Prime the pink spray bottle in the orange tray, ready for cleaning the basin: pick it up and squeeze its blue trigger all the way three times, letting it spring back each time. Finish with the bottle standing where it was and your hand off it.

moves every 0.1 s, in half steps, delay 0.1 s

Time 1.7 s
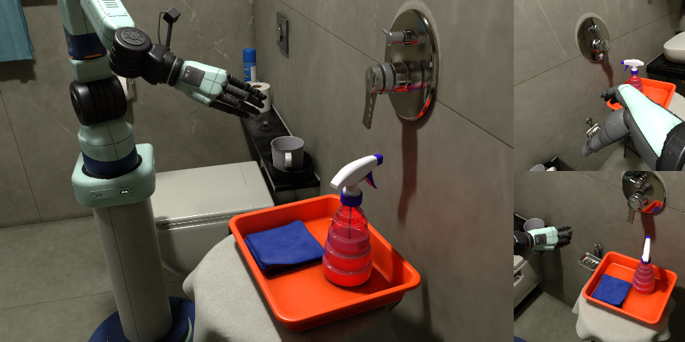C528 R489580483560560552569493428096t515488623i521606624m504606625r487607622l472604602e392504541

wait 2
Ri501500500r500489501l500498501
Ri502500500m501500500r500458494l502476507
Ri502500500m502500500r502437467l506446496
Rm502500500r503451448l507440468
Rl505463455
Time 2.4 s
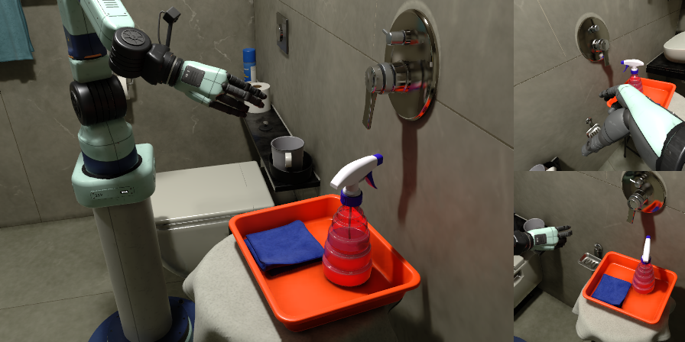C528 R489580483560560552569493428096t515488623i523605624m505606625r488560612l474575609e392504541

Rl501490466
hold
Rr500500498l500502495
Rr500501496l501501497
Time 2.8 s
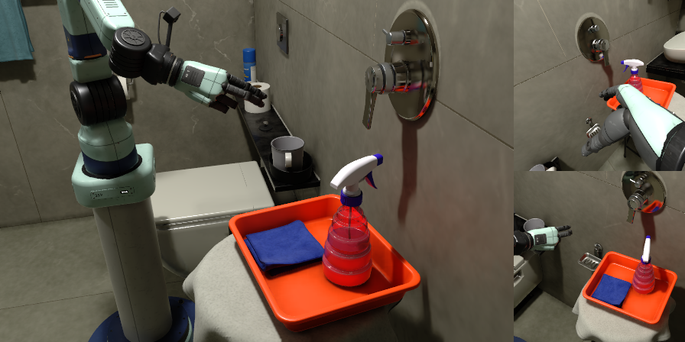C528 R489580483560560552569493428096t515488623i523606624m506606625r490539570l478538563e392504541

R505502498507502499500
R515502496516506498500r500500498l500500499
R526504490529512498500r500500499
R539506487542518495500
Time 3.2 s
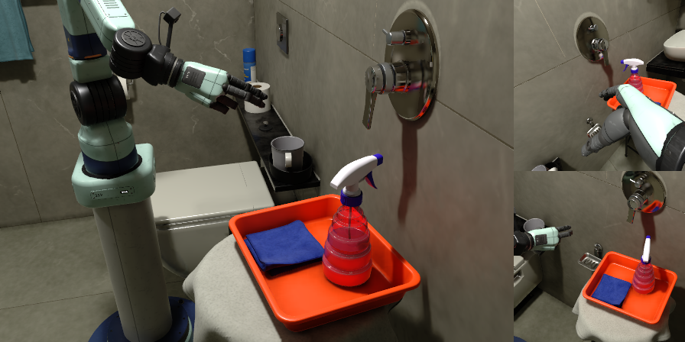C528 R490580482561558553568495427096t515488623i523606624m506606625r490540567l479539560e392504540

R548510480556524492500
R557512475569530492500
R564516470584534489500e536508424
R570518461597538489500e536512411
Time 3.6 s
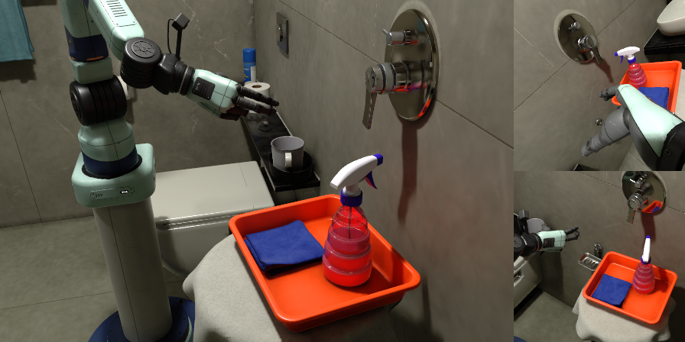C528 R498581480570540560559515421096t515488623i523606624m506606625r490540566l479539560e397504533

R572522451610542486500e533518397
R573524445618546485500e531526391
R572528438628548483500e528532385
R567532429638548481500e521540380
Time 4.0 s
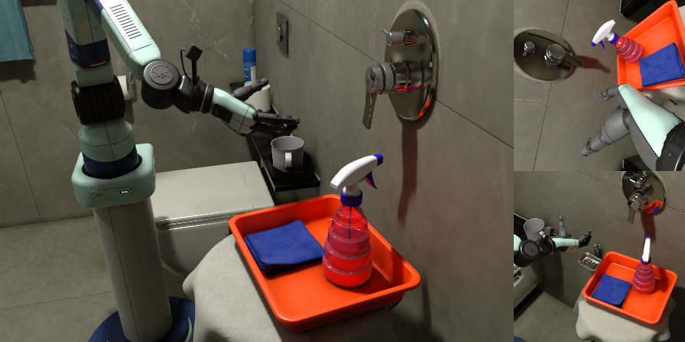C528 R510583472584500553544556430096t515488623i523606624m506606625r490540566l479539560e403507517

R561536422646548478500e515550375
R552540418649548475500e507558374
R543544419653546472500e498564378
R536546420652544470500e489570383
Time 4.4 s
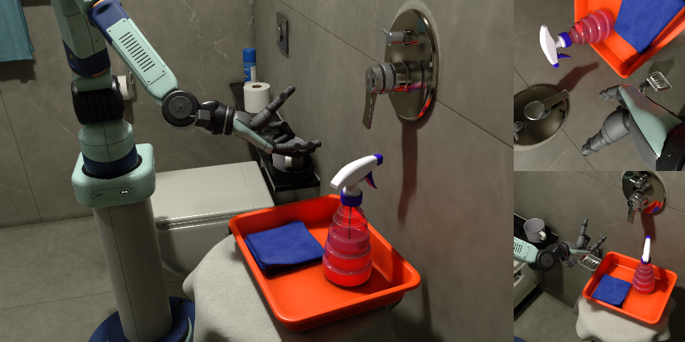C528 R521587459591460511541589480096t515488623i523606624m506606625r490540566l479539560e406514497

R528546423651542467500e482574389
R522544427646538467500e474576396
R515540432638534466500e469576407
R509534441628530464500e467574417
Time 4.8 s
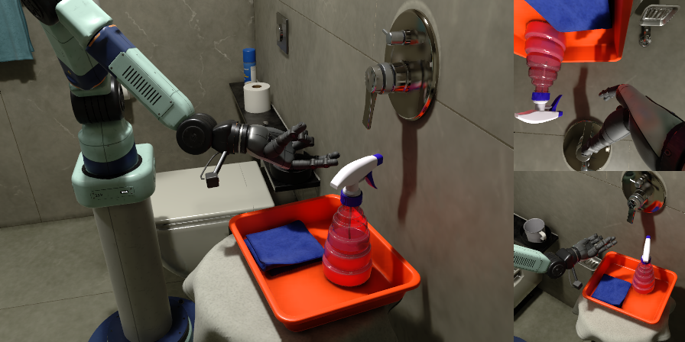C528 R526594443579461452559570541096t515488623i523606624m506606625r490540566l479539560e403526478

R506530448617526465500
R503524455603522465500
R501518463588518470500
R501512470573514474500
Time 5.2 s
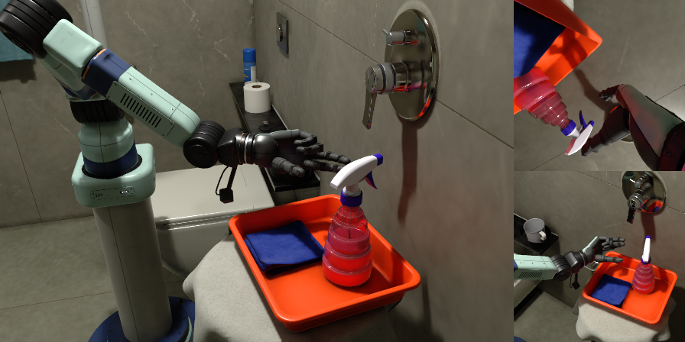C528 R526600433563491423577518561096t515488623i523606624m506606625r490540566l479539560e398538465

R501508478555510481500
R500504485537508486500
R501502494
hold
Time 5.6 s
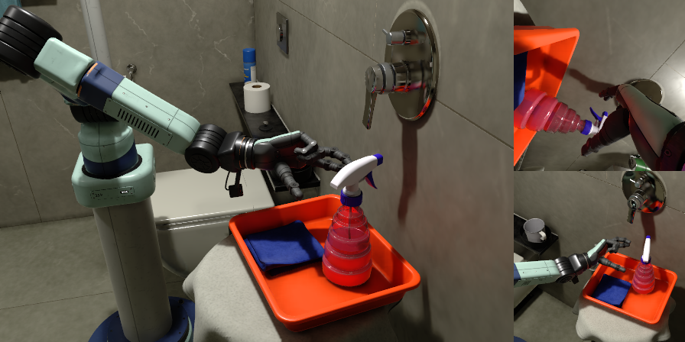C528 R526603428558512419582486556096t515488623i523606624m506606625r490540566l479539560e394544460

hold
R516496483505498494500t500502501i500497501m500498500
R533492466509496484500t500503501i500495501
R547488449514496480500t500507502i500494502m500496501r500500498l500500498
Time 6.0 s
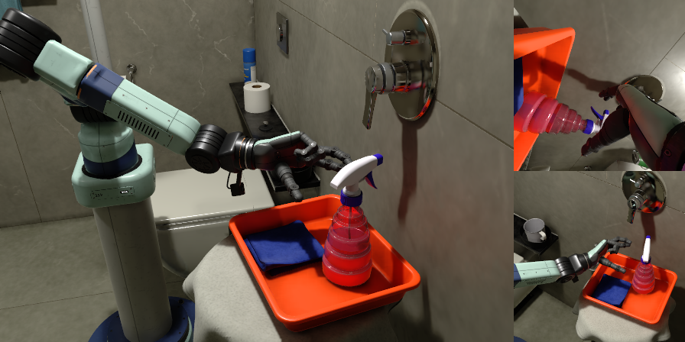C528 R527603428557514419582482555096t515488623i523605625m506606625r490540566l479539560e394546459

R551488444514496478500t500502501i501500500m500498500r500500499l501500500
R545492448512496483500r500500501
R538498456508498488500r500500501l500500501
R527500470i500503499
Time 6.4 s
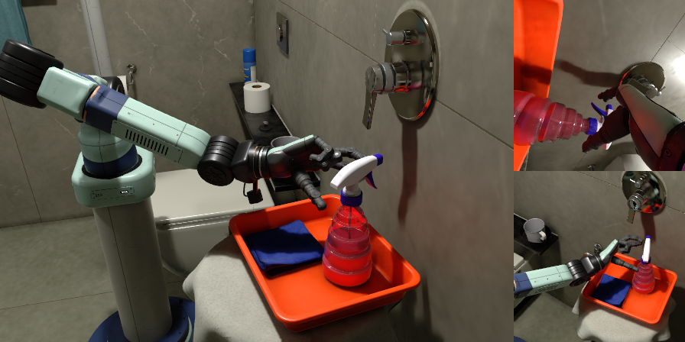C528 R534601419560513421578469555094t515492624i524600626m506603625r490540566l479539559e396558452

R518502480
R509502489
Ri500503499
hold
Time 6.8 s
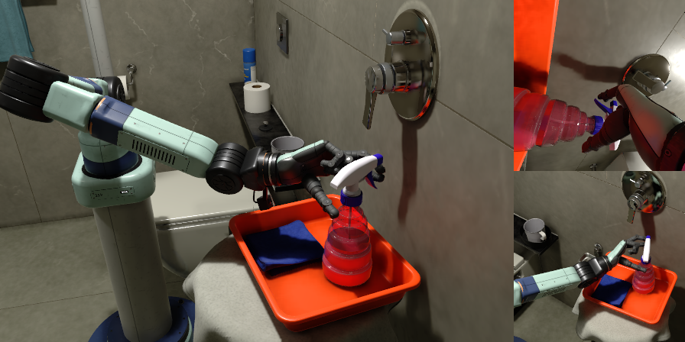C528 R538601415561513422577466554095t515492624i524600626m506603625r490540566l479539560e398563450

R500500500
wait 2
Rt500506500i500500499m500495500
Ri500500499
Rt500505500i500501499m500495500
Rt500505500m500495500
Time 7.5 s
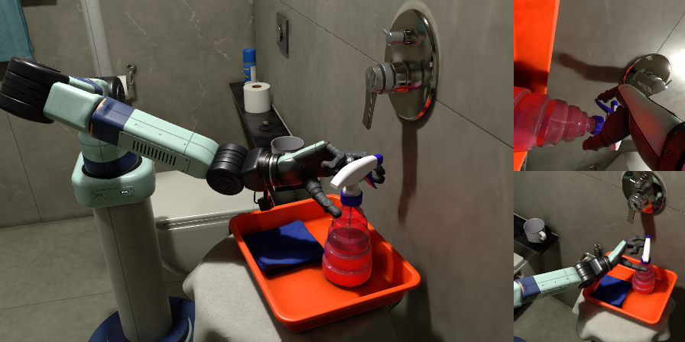C528 R538601415561513422577466554086t515497624i523596627m506599625r490540566l479539560e398563450

Rt500505500m500495500
Rt500505500i501507498m500495500
Rt500505500i501508498m500495500
Rt500505500m500495500
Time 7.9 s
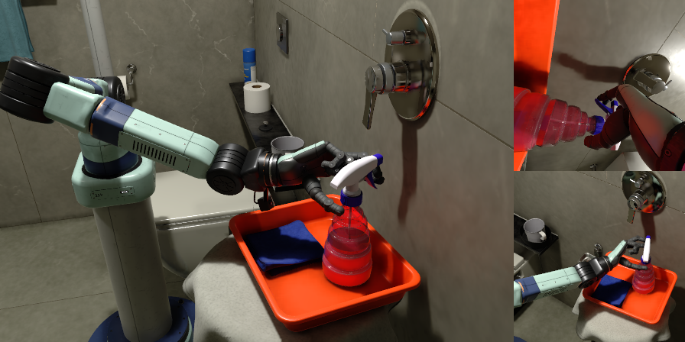C528 R538601415561513422577466554078t515502624i523596627m506593625r490540566l479539560e398563450

Rt500505500m500495500
Rt500505500m500495500
Rm500495500
Rt499499500m500495500
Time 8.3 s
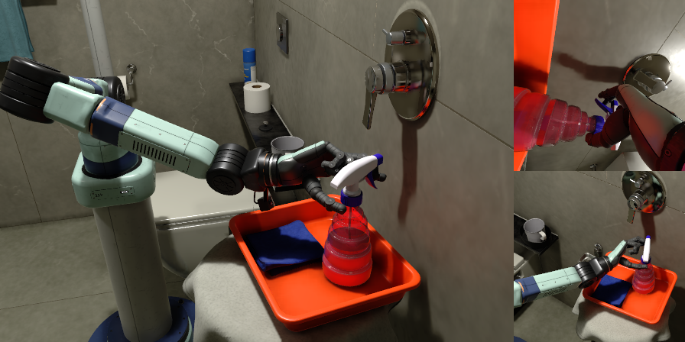C528 R538601415561513422577466554073t516507624i524603625m506587625r490540566l479539560e398563450

Rt499503500i500499500m500499500
Rt500508500i499497501m500498500r500500498l500500498
Rt500514499i499495501m500496499r500500497l501500497
Rt500512499m500495499r500500497
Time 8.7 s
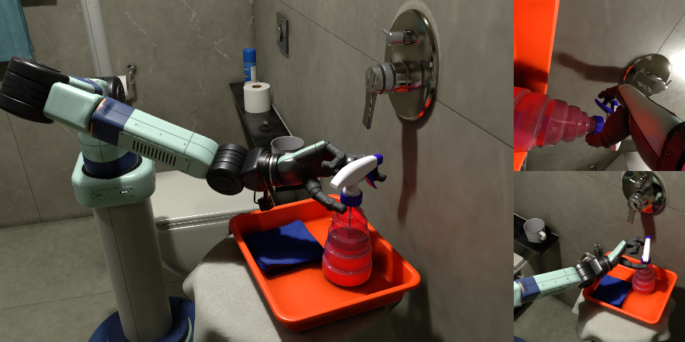C528 R538601415561513422577466554071t515508624i524602626m506586626r490540566l478539559e398563450

Ri500496501m500492499r500500497l501501497
Rt499509500m500490499r500500497
Ri500498501r500500497l500500498
Rr500500497l500500498
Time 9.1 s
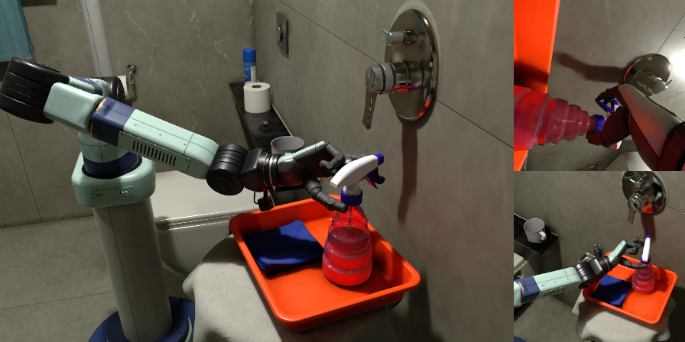C528 R538602415561513422577466554066t517511624i523597627m506586625r490540562l479540555e398563450

hold
Rt498511499r500501497l500501498
R500498500
R500492500
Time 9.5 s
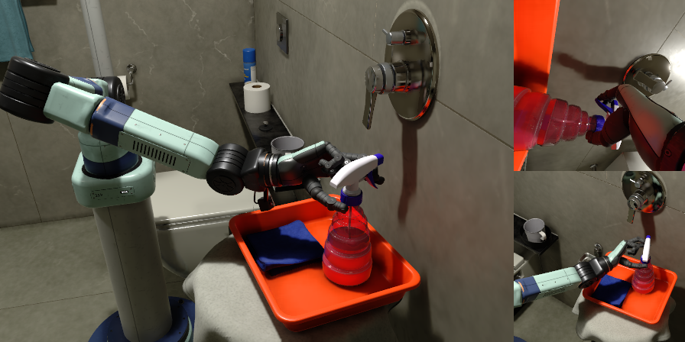C528 R538602415561513422577466554065t517511625i523596627m506586625r491540559l479540553e398563450

R498484499t498510499r499501499l500501498
R496466500
R488450497
R477434496t496510499r500502499
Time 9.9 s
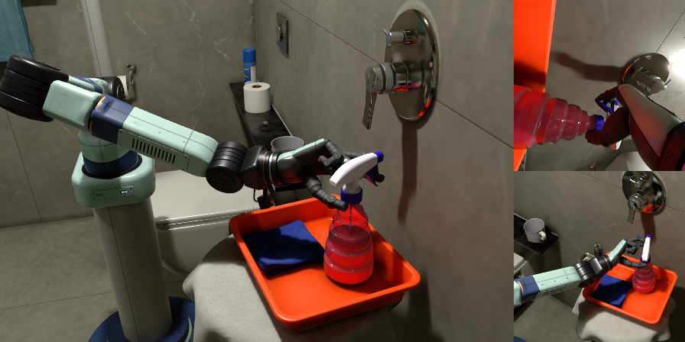C528 R538600415561513422577466554065t518511625i523596627m506586625r490541557l478542551e397562450

R468426494
R464434492
R466448493
R478468495
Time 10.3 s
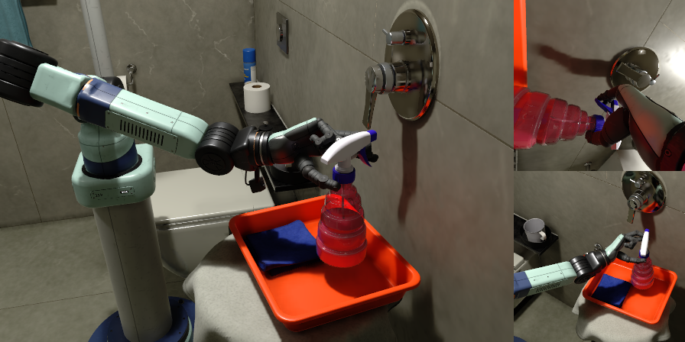C528 R534589414561513422577466554065t518511624i523596627m506586626r490543556l478542551e392555453

hold
R497494501500498500500
hold
hold
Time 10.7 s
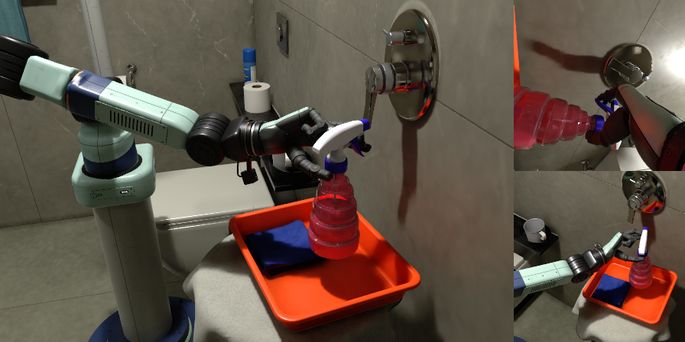C528 R531585413561513422577466555065t517511624i523596627m506586626r490543556l478542551e389554454

hold
Rt495510499m500492499
Rt495514498i500498500m500490498l500500501
Rt497526496i500491501m500484497r500499501
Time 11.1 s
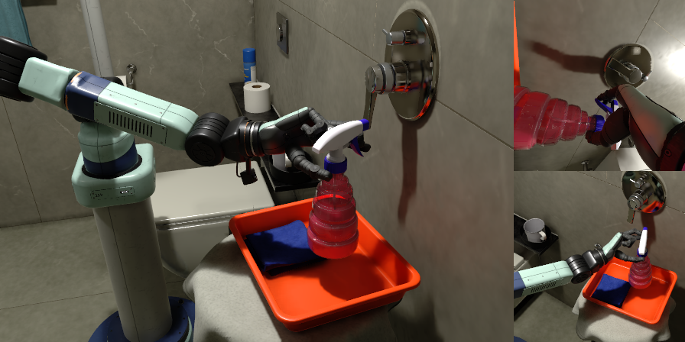C528 R531585413562513422576466555065t517511624i523596627m506586626r490543556l478542551e388554454

Rt499536492i499486501m500479495
Rm499478495
R500498500t498531491i500490499m499474493r500501499
Ri500492498m499472492
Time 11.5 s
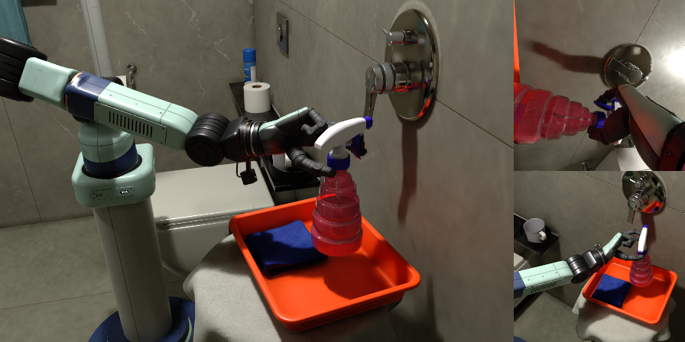C528 R531585413562513422576466555049t517521624i522584628m507585625r490542557l478542551e388554454

Rt497529491i500492498m499471492
Ri500494499
hold
Rt498532490i500496500m499474493l500500499
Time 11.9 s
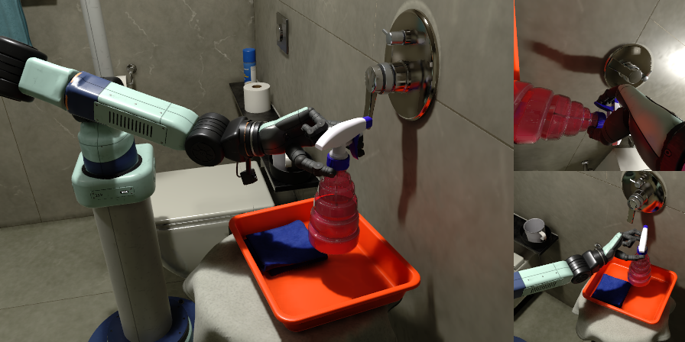C528 R531585413562513422576466555047t517519624i522581627m506583625r490543556l478542551e388554454

hold
Rt496525493i501499500m500480496
Rt495517496i501504500m500484497
Rt494509498i501507499m500488498
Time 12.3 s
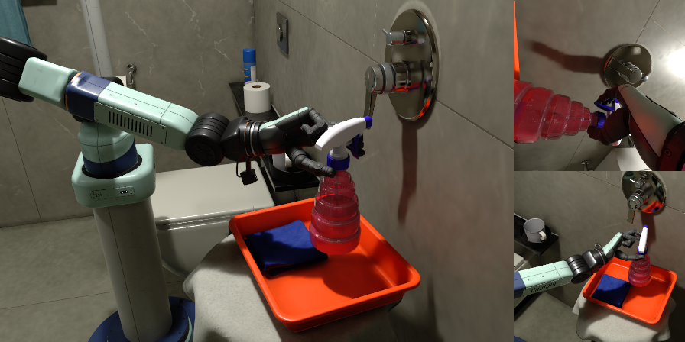C528 R531585413562513422576466555048t517520624i523581627m506583625r490543556l478542551e388554454

Rt494506499i501508499m500489498
Rt495506499i501506499m500490498
Rt496507499i500504500m500490499l501500501
Rt498508499i499503500m500491499r500499501
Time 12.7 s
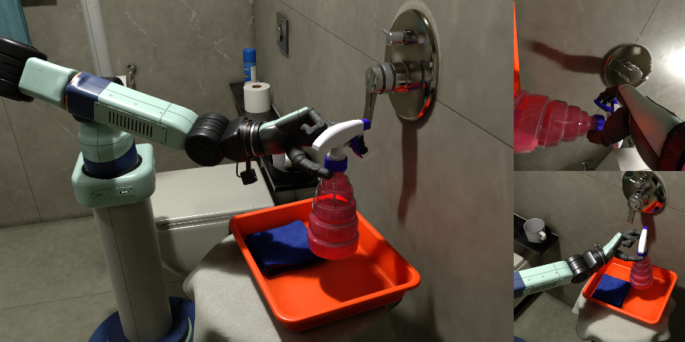C528 R531585413562513422576466555061t515512625i524590626m507585626r490543556l478542550e388554454

Rt498508500i499503500r500499503l501499502
Rt499508500m499492499r500499503l501499503
Rr500499503l501499503
Rt498508500r500499503l500499503
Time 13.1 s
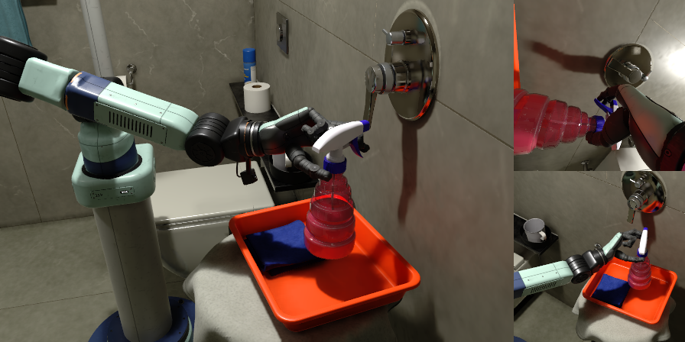C528 R531585413562513422576466555065t516509625i523594626m507584626r490542558l479541553e388554454

Ri500501500r500499503
Rm500493499l500500502
Rt497508499r500500502
hold
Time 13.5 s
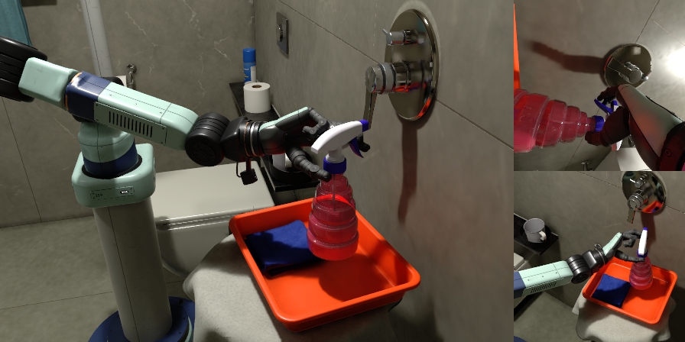C528 R531585413562513422576466555066t517509625i523595626m507584626r490541562l478540556e388554454

Rm499494499l500499501
Rt497507500
Rt497517498i500496500m499489498
Rt498530495i500489500m499483496r500500498l501501499
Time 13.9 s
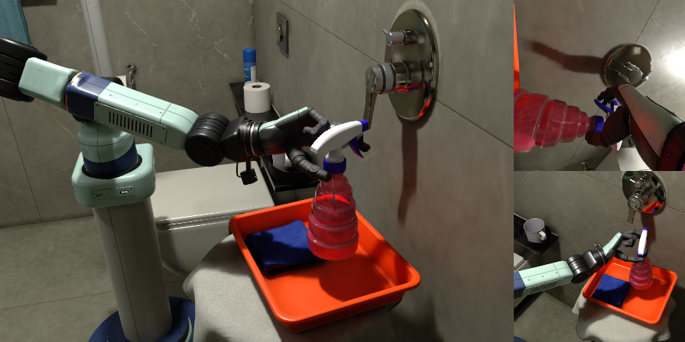C528 R531585413562513422576466555066t517509624i523595626m507584626r490541563l478539557e388554454

Rt500542490i499482501m499477494r500500497l501501498
Rt500540489i499486500m499475493l501501498
Rt498534490i499490500m500472492r499500497l500500498
Ri500490499m500470491l500500498
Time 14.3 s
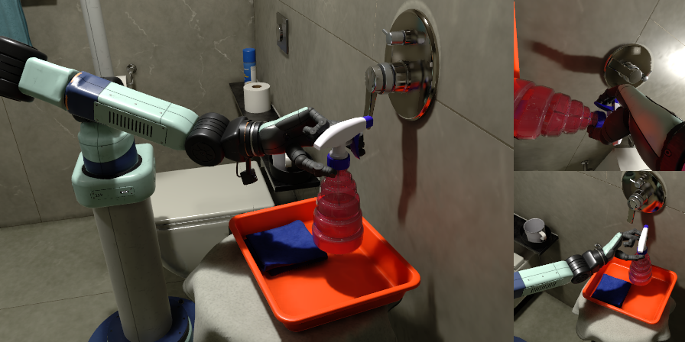C528 R531585413562513422576466555047t519521624i523582627m506584626r490541561l479540555e388554454

Ri500491499r500501497l500500498
Rt497533489l500501498
hold
Ri500493499m499472491r500501498l500501498
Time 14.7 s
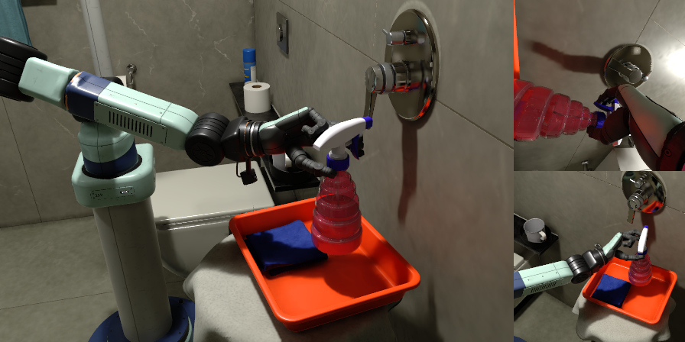C528 R531585413562513422576466555047t519520624i523581626m506582626r490542558l478540553e388554454

Rt496531490i500495500m500476494
Rt494523494i500499500m500480495
Rt492514497i501504500m500484497r499501499l500501499
Rt493509498i501506500m500486497
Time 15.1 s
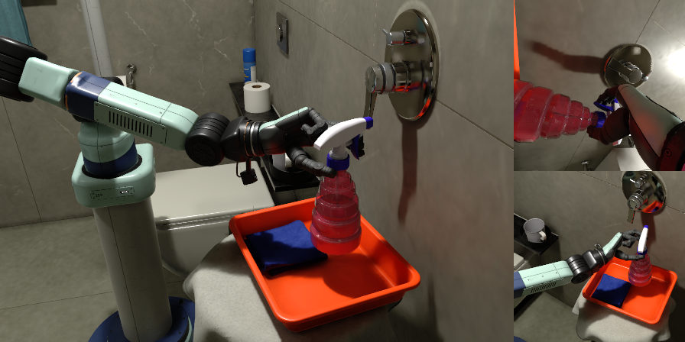C528 R531585413562513422576466555047t518520624i523581626m507583626r490543556l478541551e388554454

Rt494507499i501507500m500488498
Rt496509499i500505500m500489498
Rt498510499i499503499m499490498r500500501l501499501
Rt499510499i499503499r500499502l501499502
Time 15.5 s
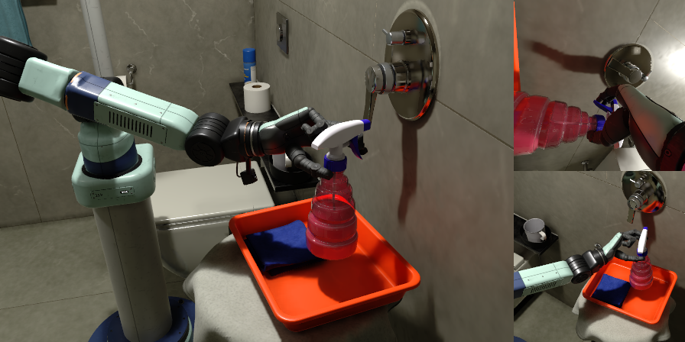C528 R531585413562513422576466555060t515512625i524589626m507583626r490543555l478542550e388554454

Rt499510499m499490498r500499503l501498503
Rt498510499r500499504l501499503
Rt497510499i500501500m500491498l501499503
Rt497510499r500499503
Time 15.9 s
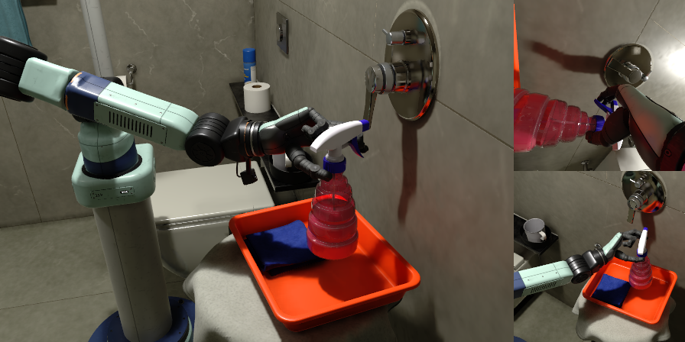C528 R531585413562513422576466555063t517510625i523591625m507584626r490542559l478540553e388554454

Rt497510500l500499502
Ri500501500m499491499r500499502
Rt497510500l500500501
Rm499492499r500500502l501500501
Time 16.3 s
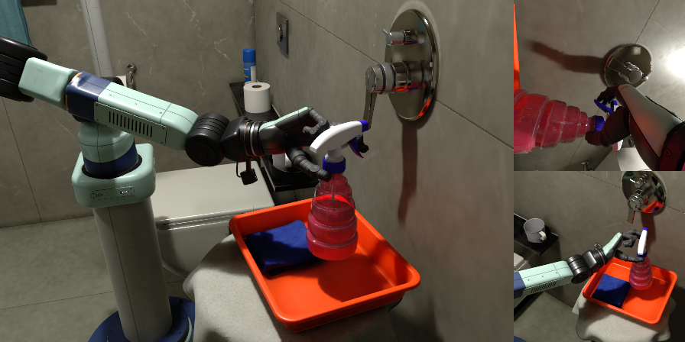C528 R531585413562513422576466555064t517509625i523592625m507583626r490541562l478539556e388554454

Rt497509499
Rt497516498i500497500m500489498
Rt498528495i500491500m500483496r500500499l500500499
Rt500540490i499484500m499477494r500500497l500501498
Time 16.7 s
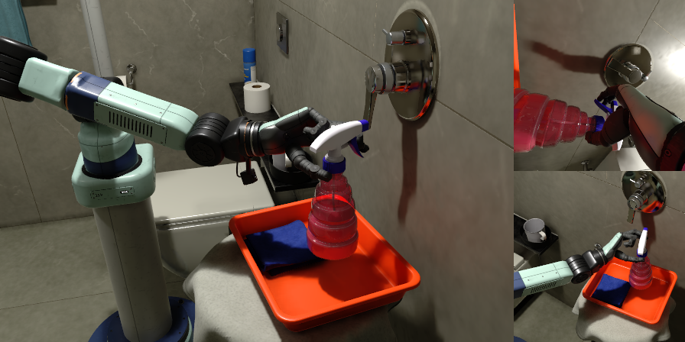C528 R531585413562513422576466555063t517510625i523592625m507584626r490541564l479539557e388554454

Rt500542488i499485500m499474492
Rt499536489i499489500m499472492r500500497l501501498
Rt498534489i500490499m499469490r500501497l501501498
Rm499470491l500501498
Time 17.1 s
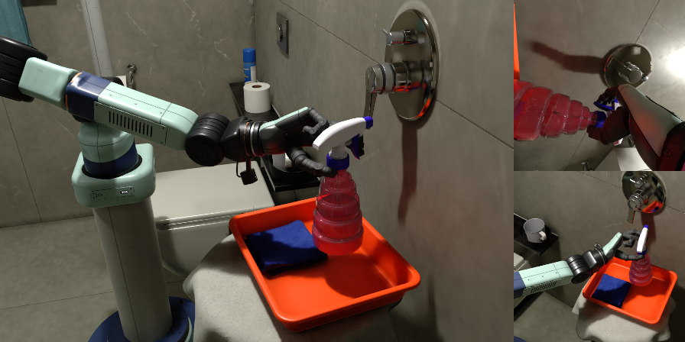C528 R531585413562513422576466555047t519520624i523581626m507583626r490541560l479540555e388554454

Rt497535488r500501497l500500498
hold
Rt497536488i500493500m499472491r500501498l500501498
hold
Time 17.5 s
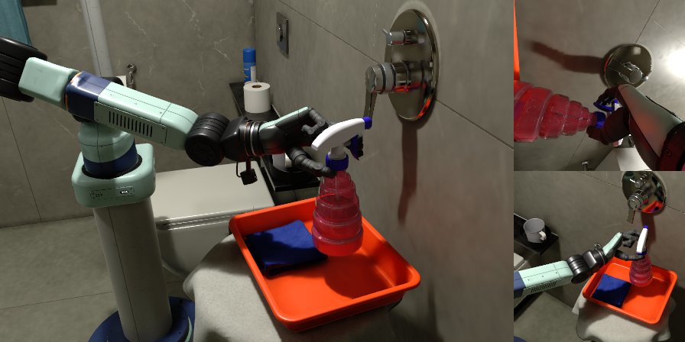C528 R531585413562513422576466555046t519519624i523580626m507581626r490542557l479541552e388554454

Rt495528492i500498500m499479494
Rt493520495i501502500m499483496r499501499
Rt493514497i501505500m500485497
Rt493510498i501506500m500487497
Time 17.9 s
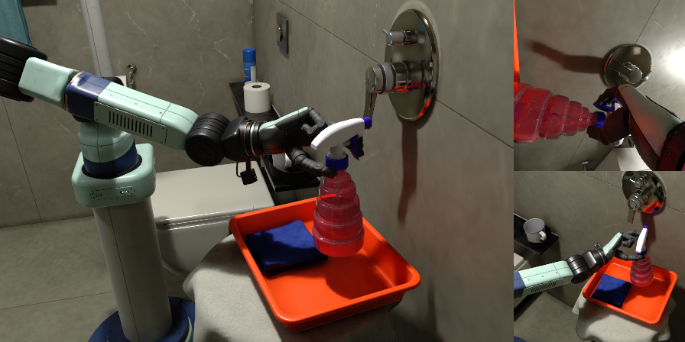C528 R531585413562513422576466555047t518519624i523581626m506582626r490543556l478542551e388554454

Rt495509499i501505500m500487498
Rt497510499i500504500m500488498r500500501
Rt498511499m500489498r500499502l501499501
Rt498511499i499502500r500499503l501499502
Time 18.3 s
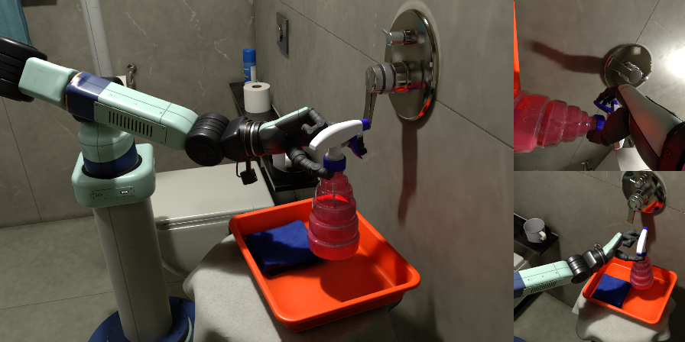C528 R531585413562513422576466555058t515512625i524588626m507583627r489543556l478542551e388554454

Rt498511499m499490498r500499503l501499503
Ri500502499r500499503l500499503
Rt498511499r500499503l500499503
hold
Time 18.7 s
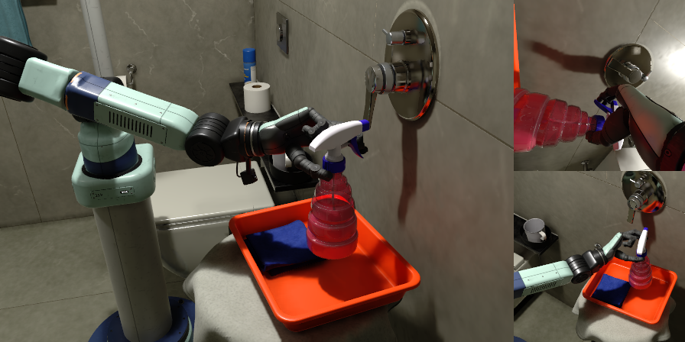C528 R531585413562513422576466555061t517511625i523590626m506583627r490542560l479541554e388554454

Rt497511499r500499502
Rt497511499l501500501
Rm500490498
Rt497511499r500500501l501500501
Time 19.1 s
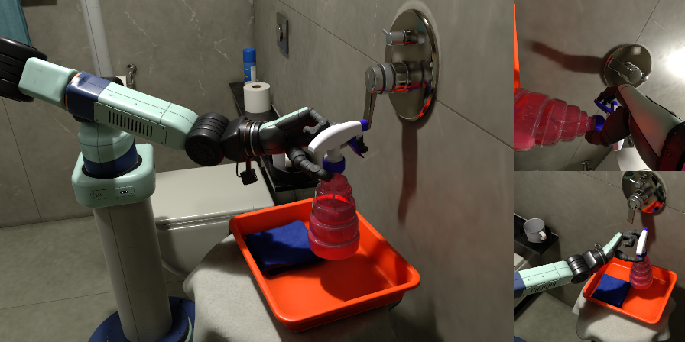C528 R531585413562513422576466555062t517510625i524591625m506583627r490540562l478540556e388554454

R502500501
R509512500501500503500r500500501
R520526500503500503500
R530546501506498507500l500500501
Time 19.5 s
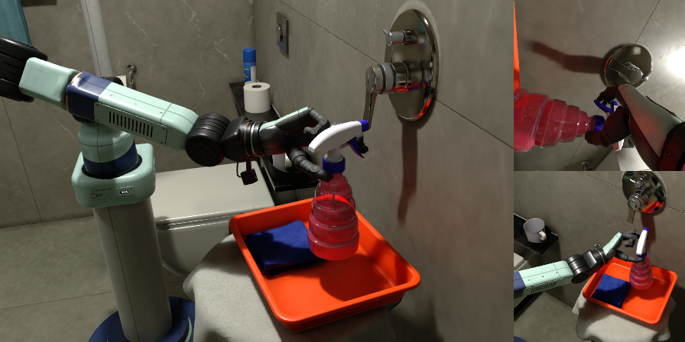C528 R531585413562513422576466555062t517509625i524591625m507583627r490540563l479540557e389554454

R538558504507498508500
R536560503506496507500
R530556502504498506500
R518544499503498503500
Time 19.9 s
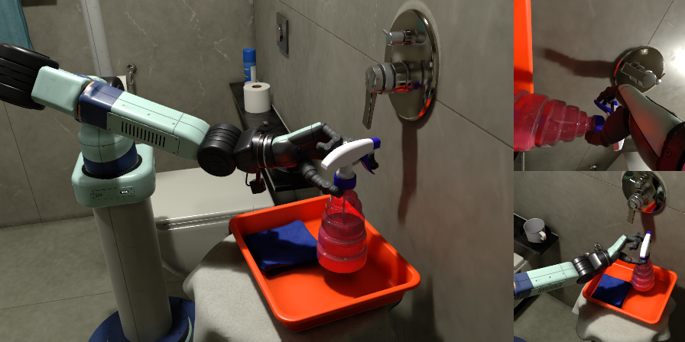C528 R537594414562518424577467555063t518509625i524591625m507583627r490540564l479540558e394558452

R510530502
R504520502
R500512500
R500508500
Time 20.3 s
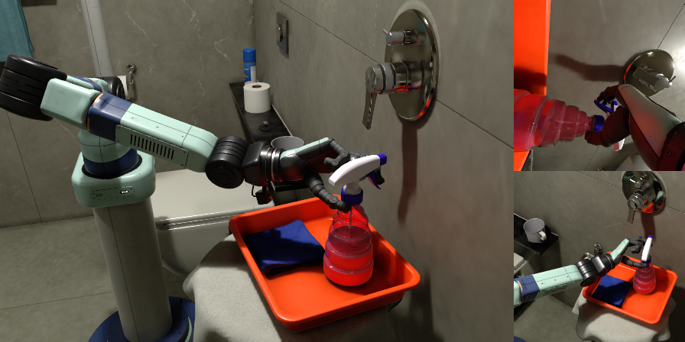C528 R539601414562520424577467555062t518509625i524591625m507583627r490540564l479540558e397562450

hold
hold
hold
R500504500t498508500m500493499
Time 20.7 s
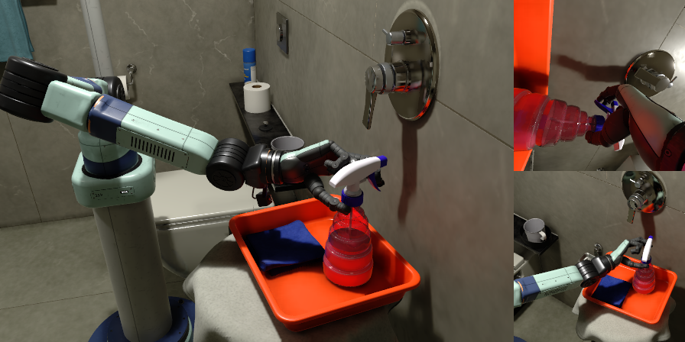C528 R539601414562520424577467555062t517510625i524591625m506583627r490540564l479540558e397563450

R499506502t499503500m500498500
Rt500499500i500501500m500501500
R496504505t501497500i500504500m500502500
R496502505t501495500i500506500m500504500
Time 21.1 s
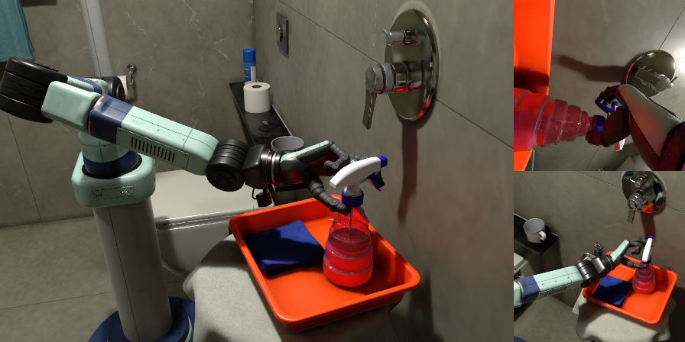C528 R539602414562520424577467555064t516509625i524591625m506585627r490540564l479540558e397563450

R495500506t500482499i500513499m501519498r500500501l500500501
R492500507t499480498m501523498r500500502
R491500511t499486498m500515498
R483498519t499495499i500502500l500499501
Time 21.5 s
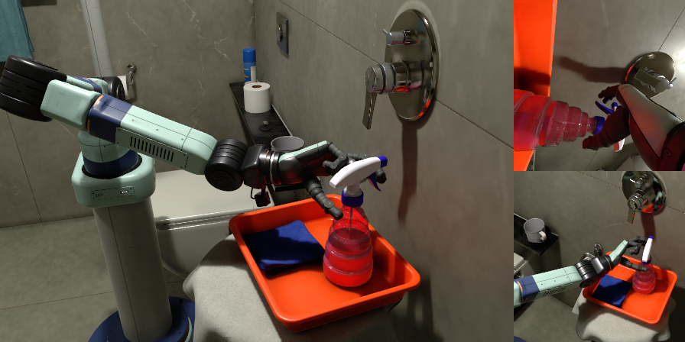C528 R538602415562520424577467555096t516493624i524604624m506603626r490540565l478540559e397562450

R476498529m500499500
R459496543
R443496553
R431498556l501500500
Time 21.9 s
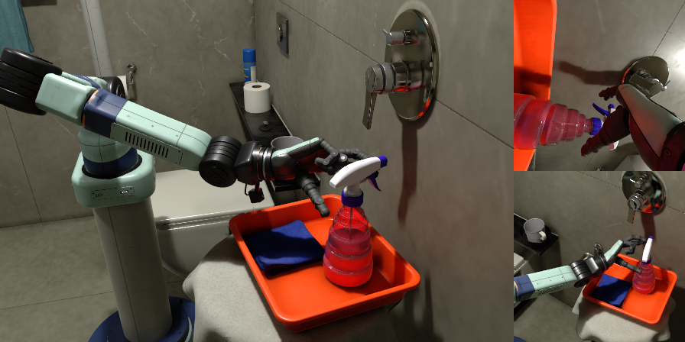C528 R535602419562520424577467555096t515487623i524606624m506607625r490540566l478539560e394559452

R430500552
R449500534
R472500518
hold
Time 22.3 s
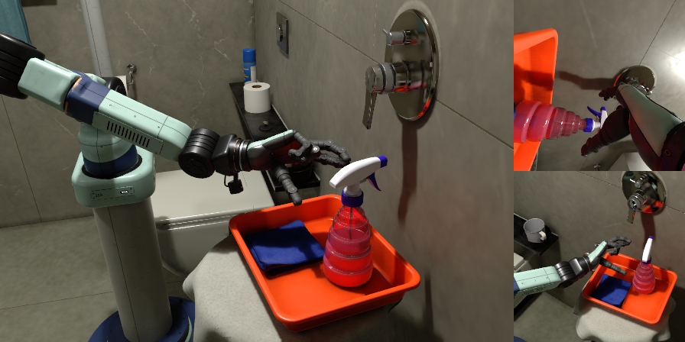C528 R524602427562520424577467555096t515488623i524606624m506607625r490540566l479539560e386552455

hold
hold
hold
hold
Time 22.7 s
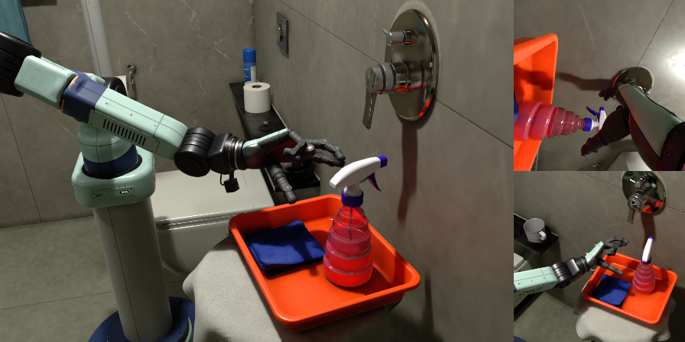C528 R523602428562520424577467555096t515488623i524606624m506607625r490540566l479539560e385551456

hold
hold
hold
hold
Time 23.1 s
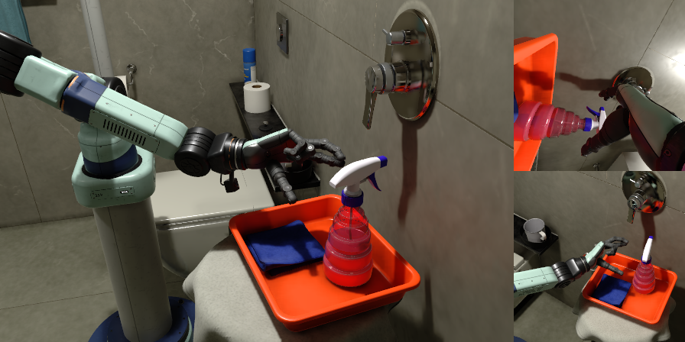C528 R523602428562520424577467555096t515488623i524606624m506607625r490540566l479539560e385551456

hold
hold
hold
hold
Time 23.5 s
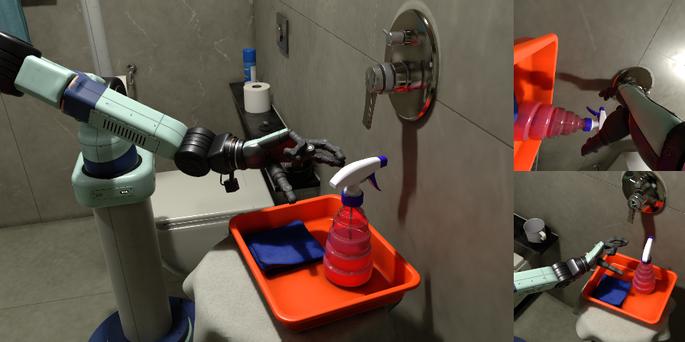C528 R523602428562520424577467555096t515488623i524606624m506607625r490540566l479539560e385551456

done
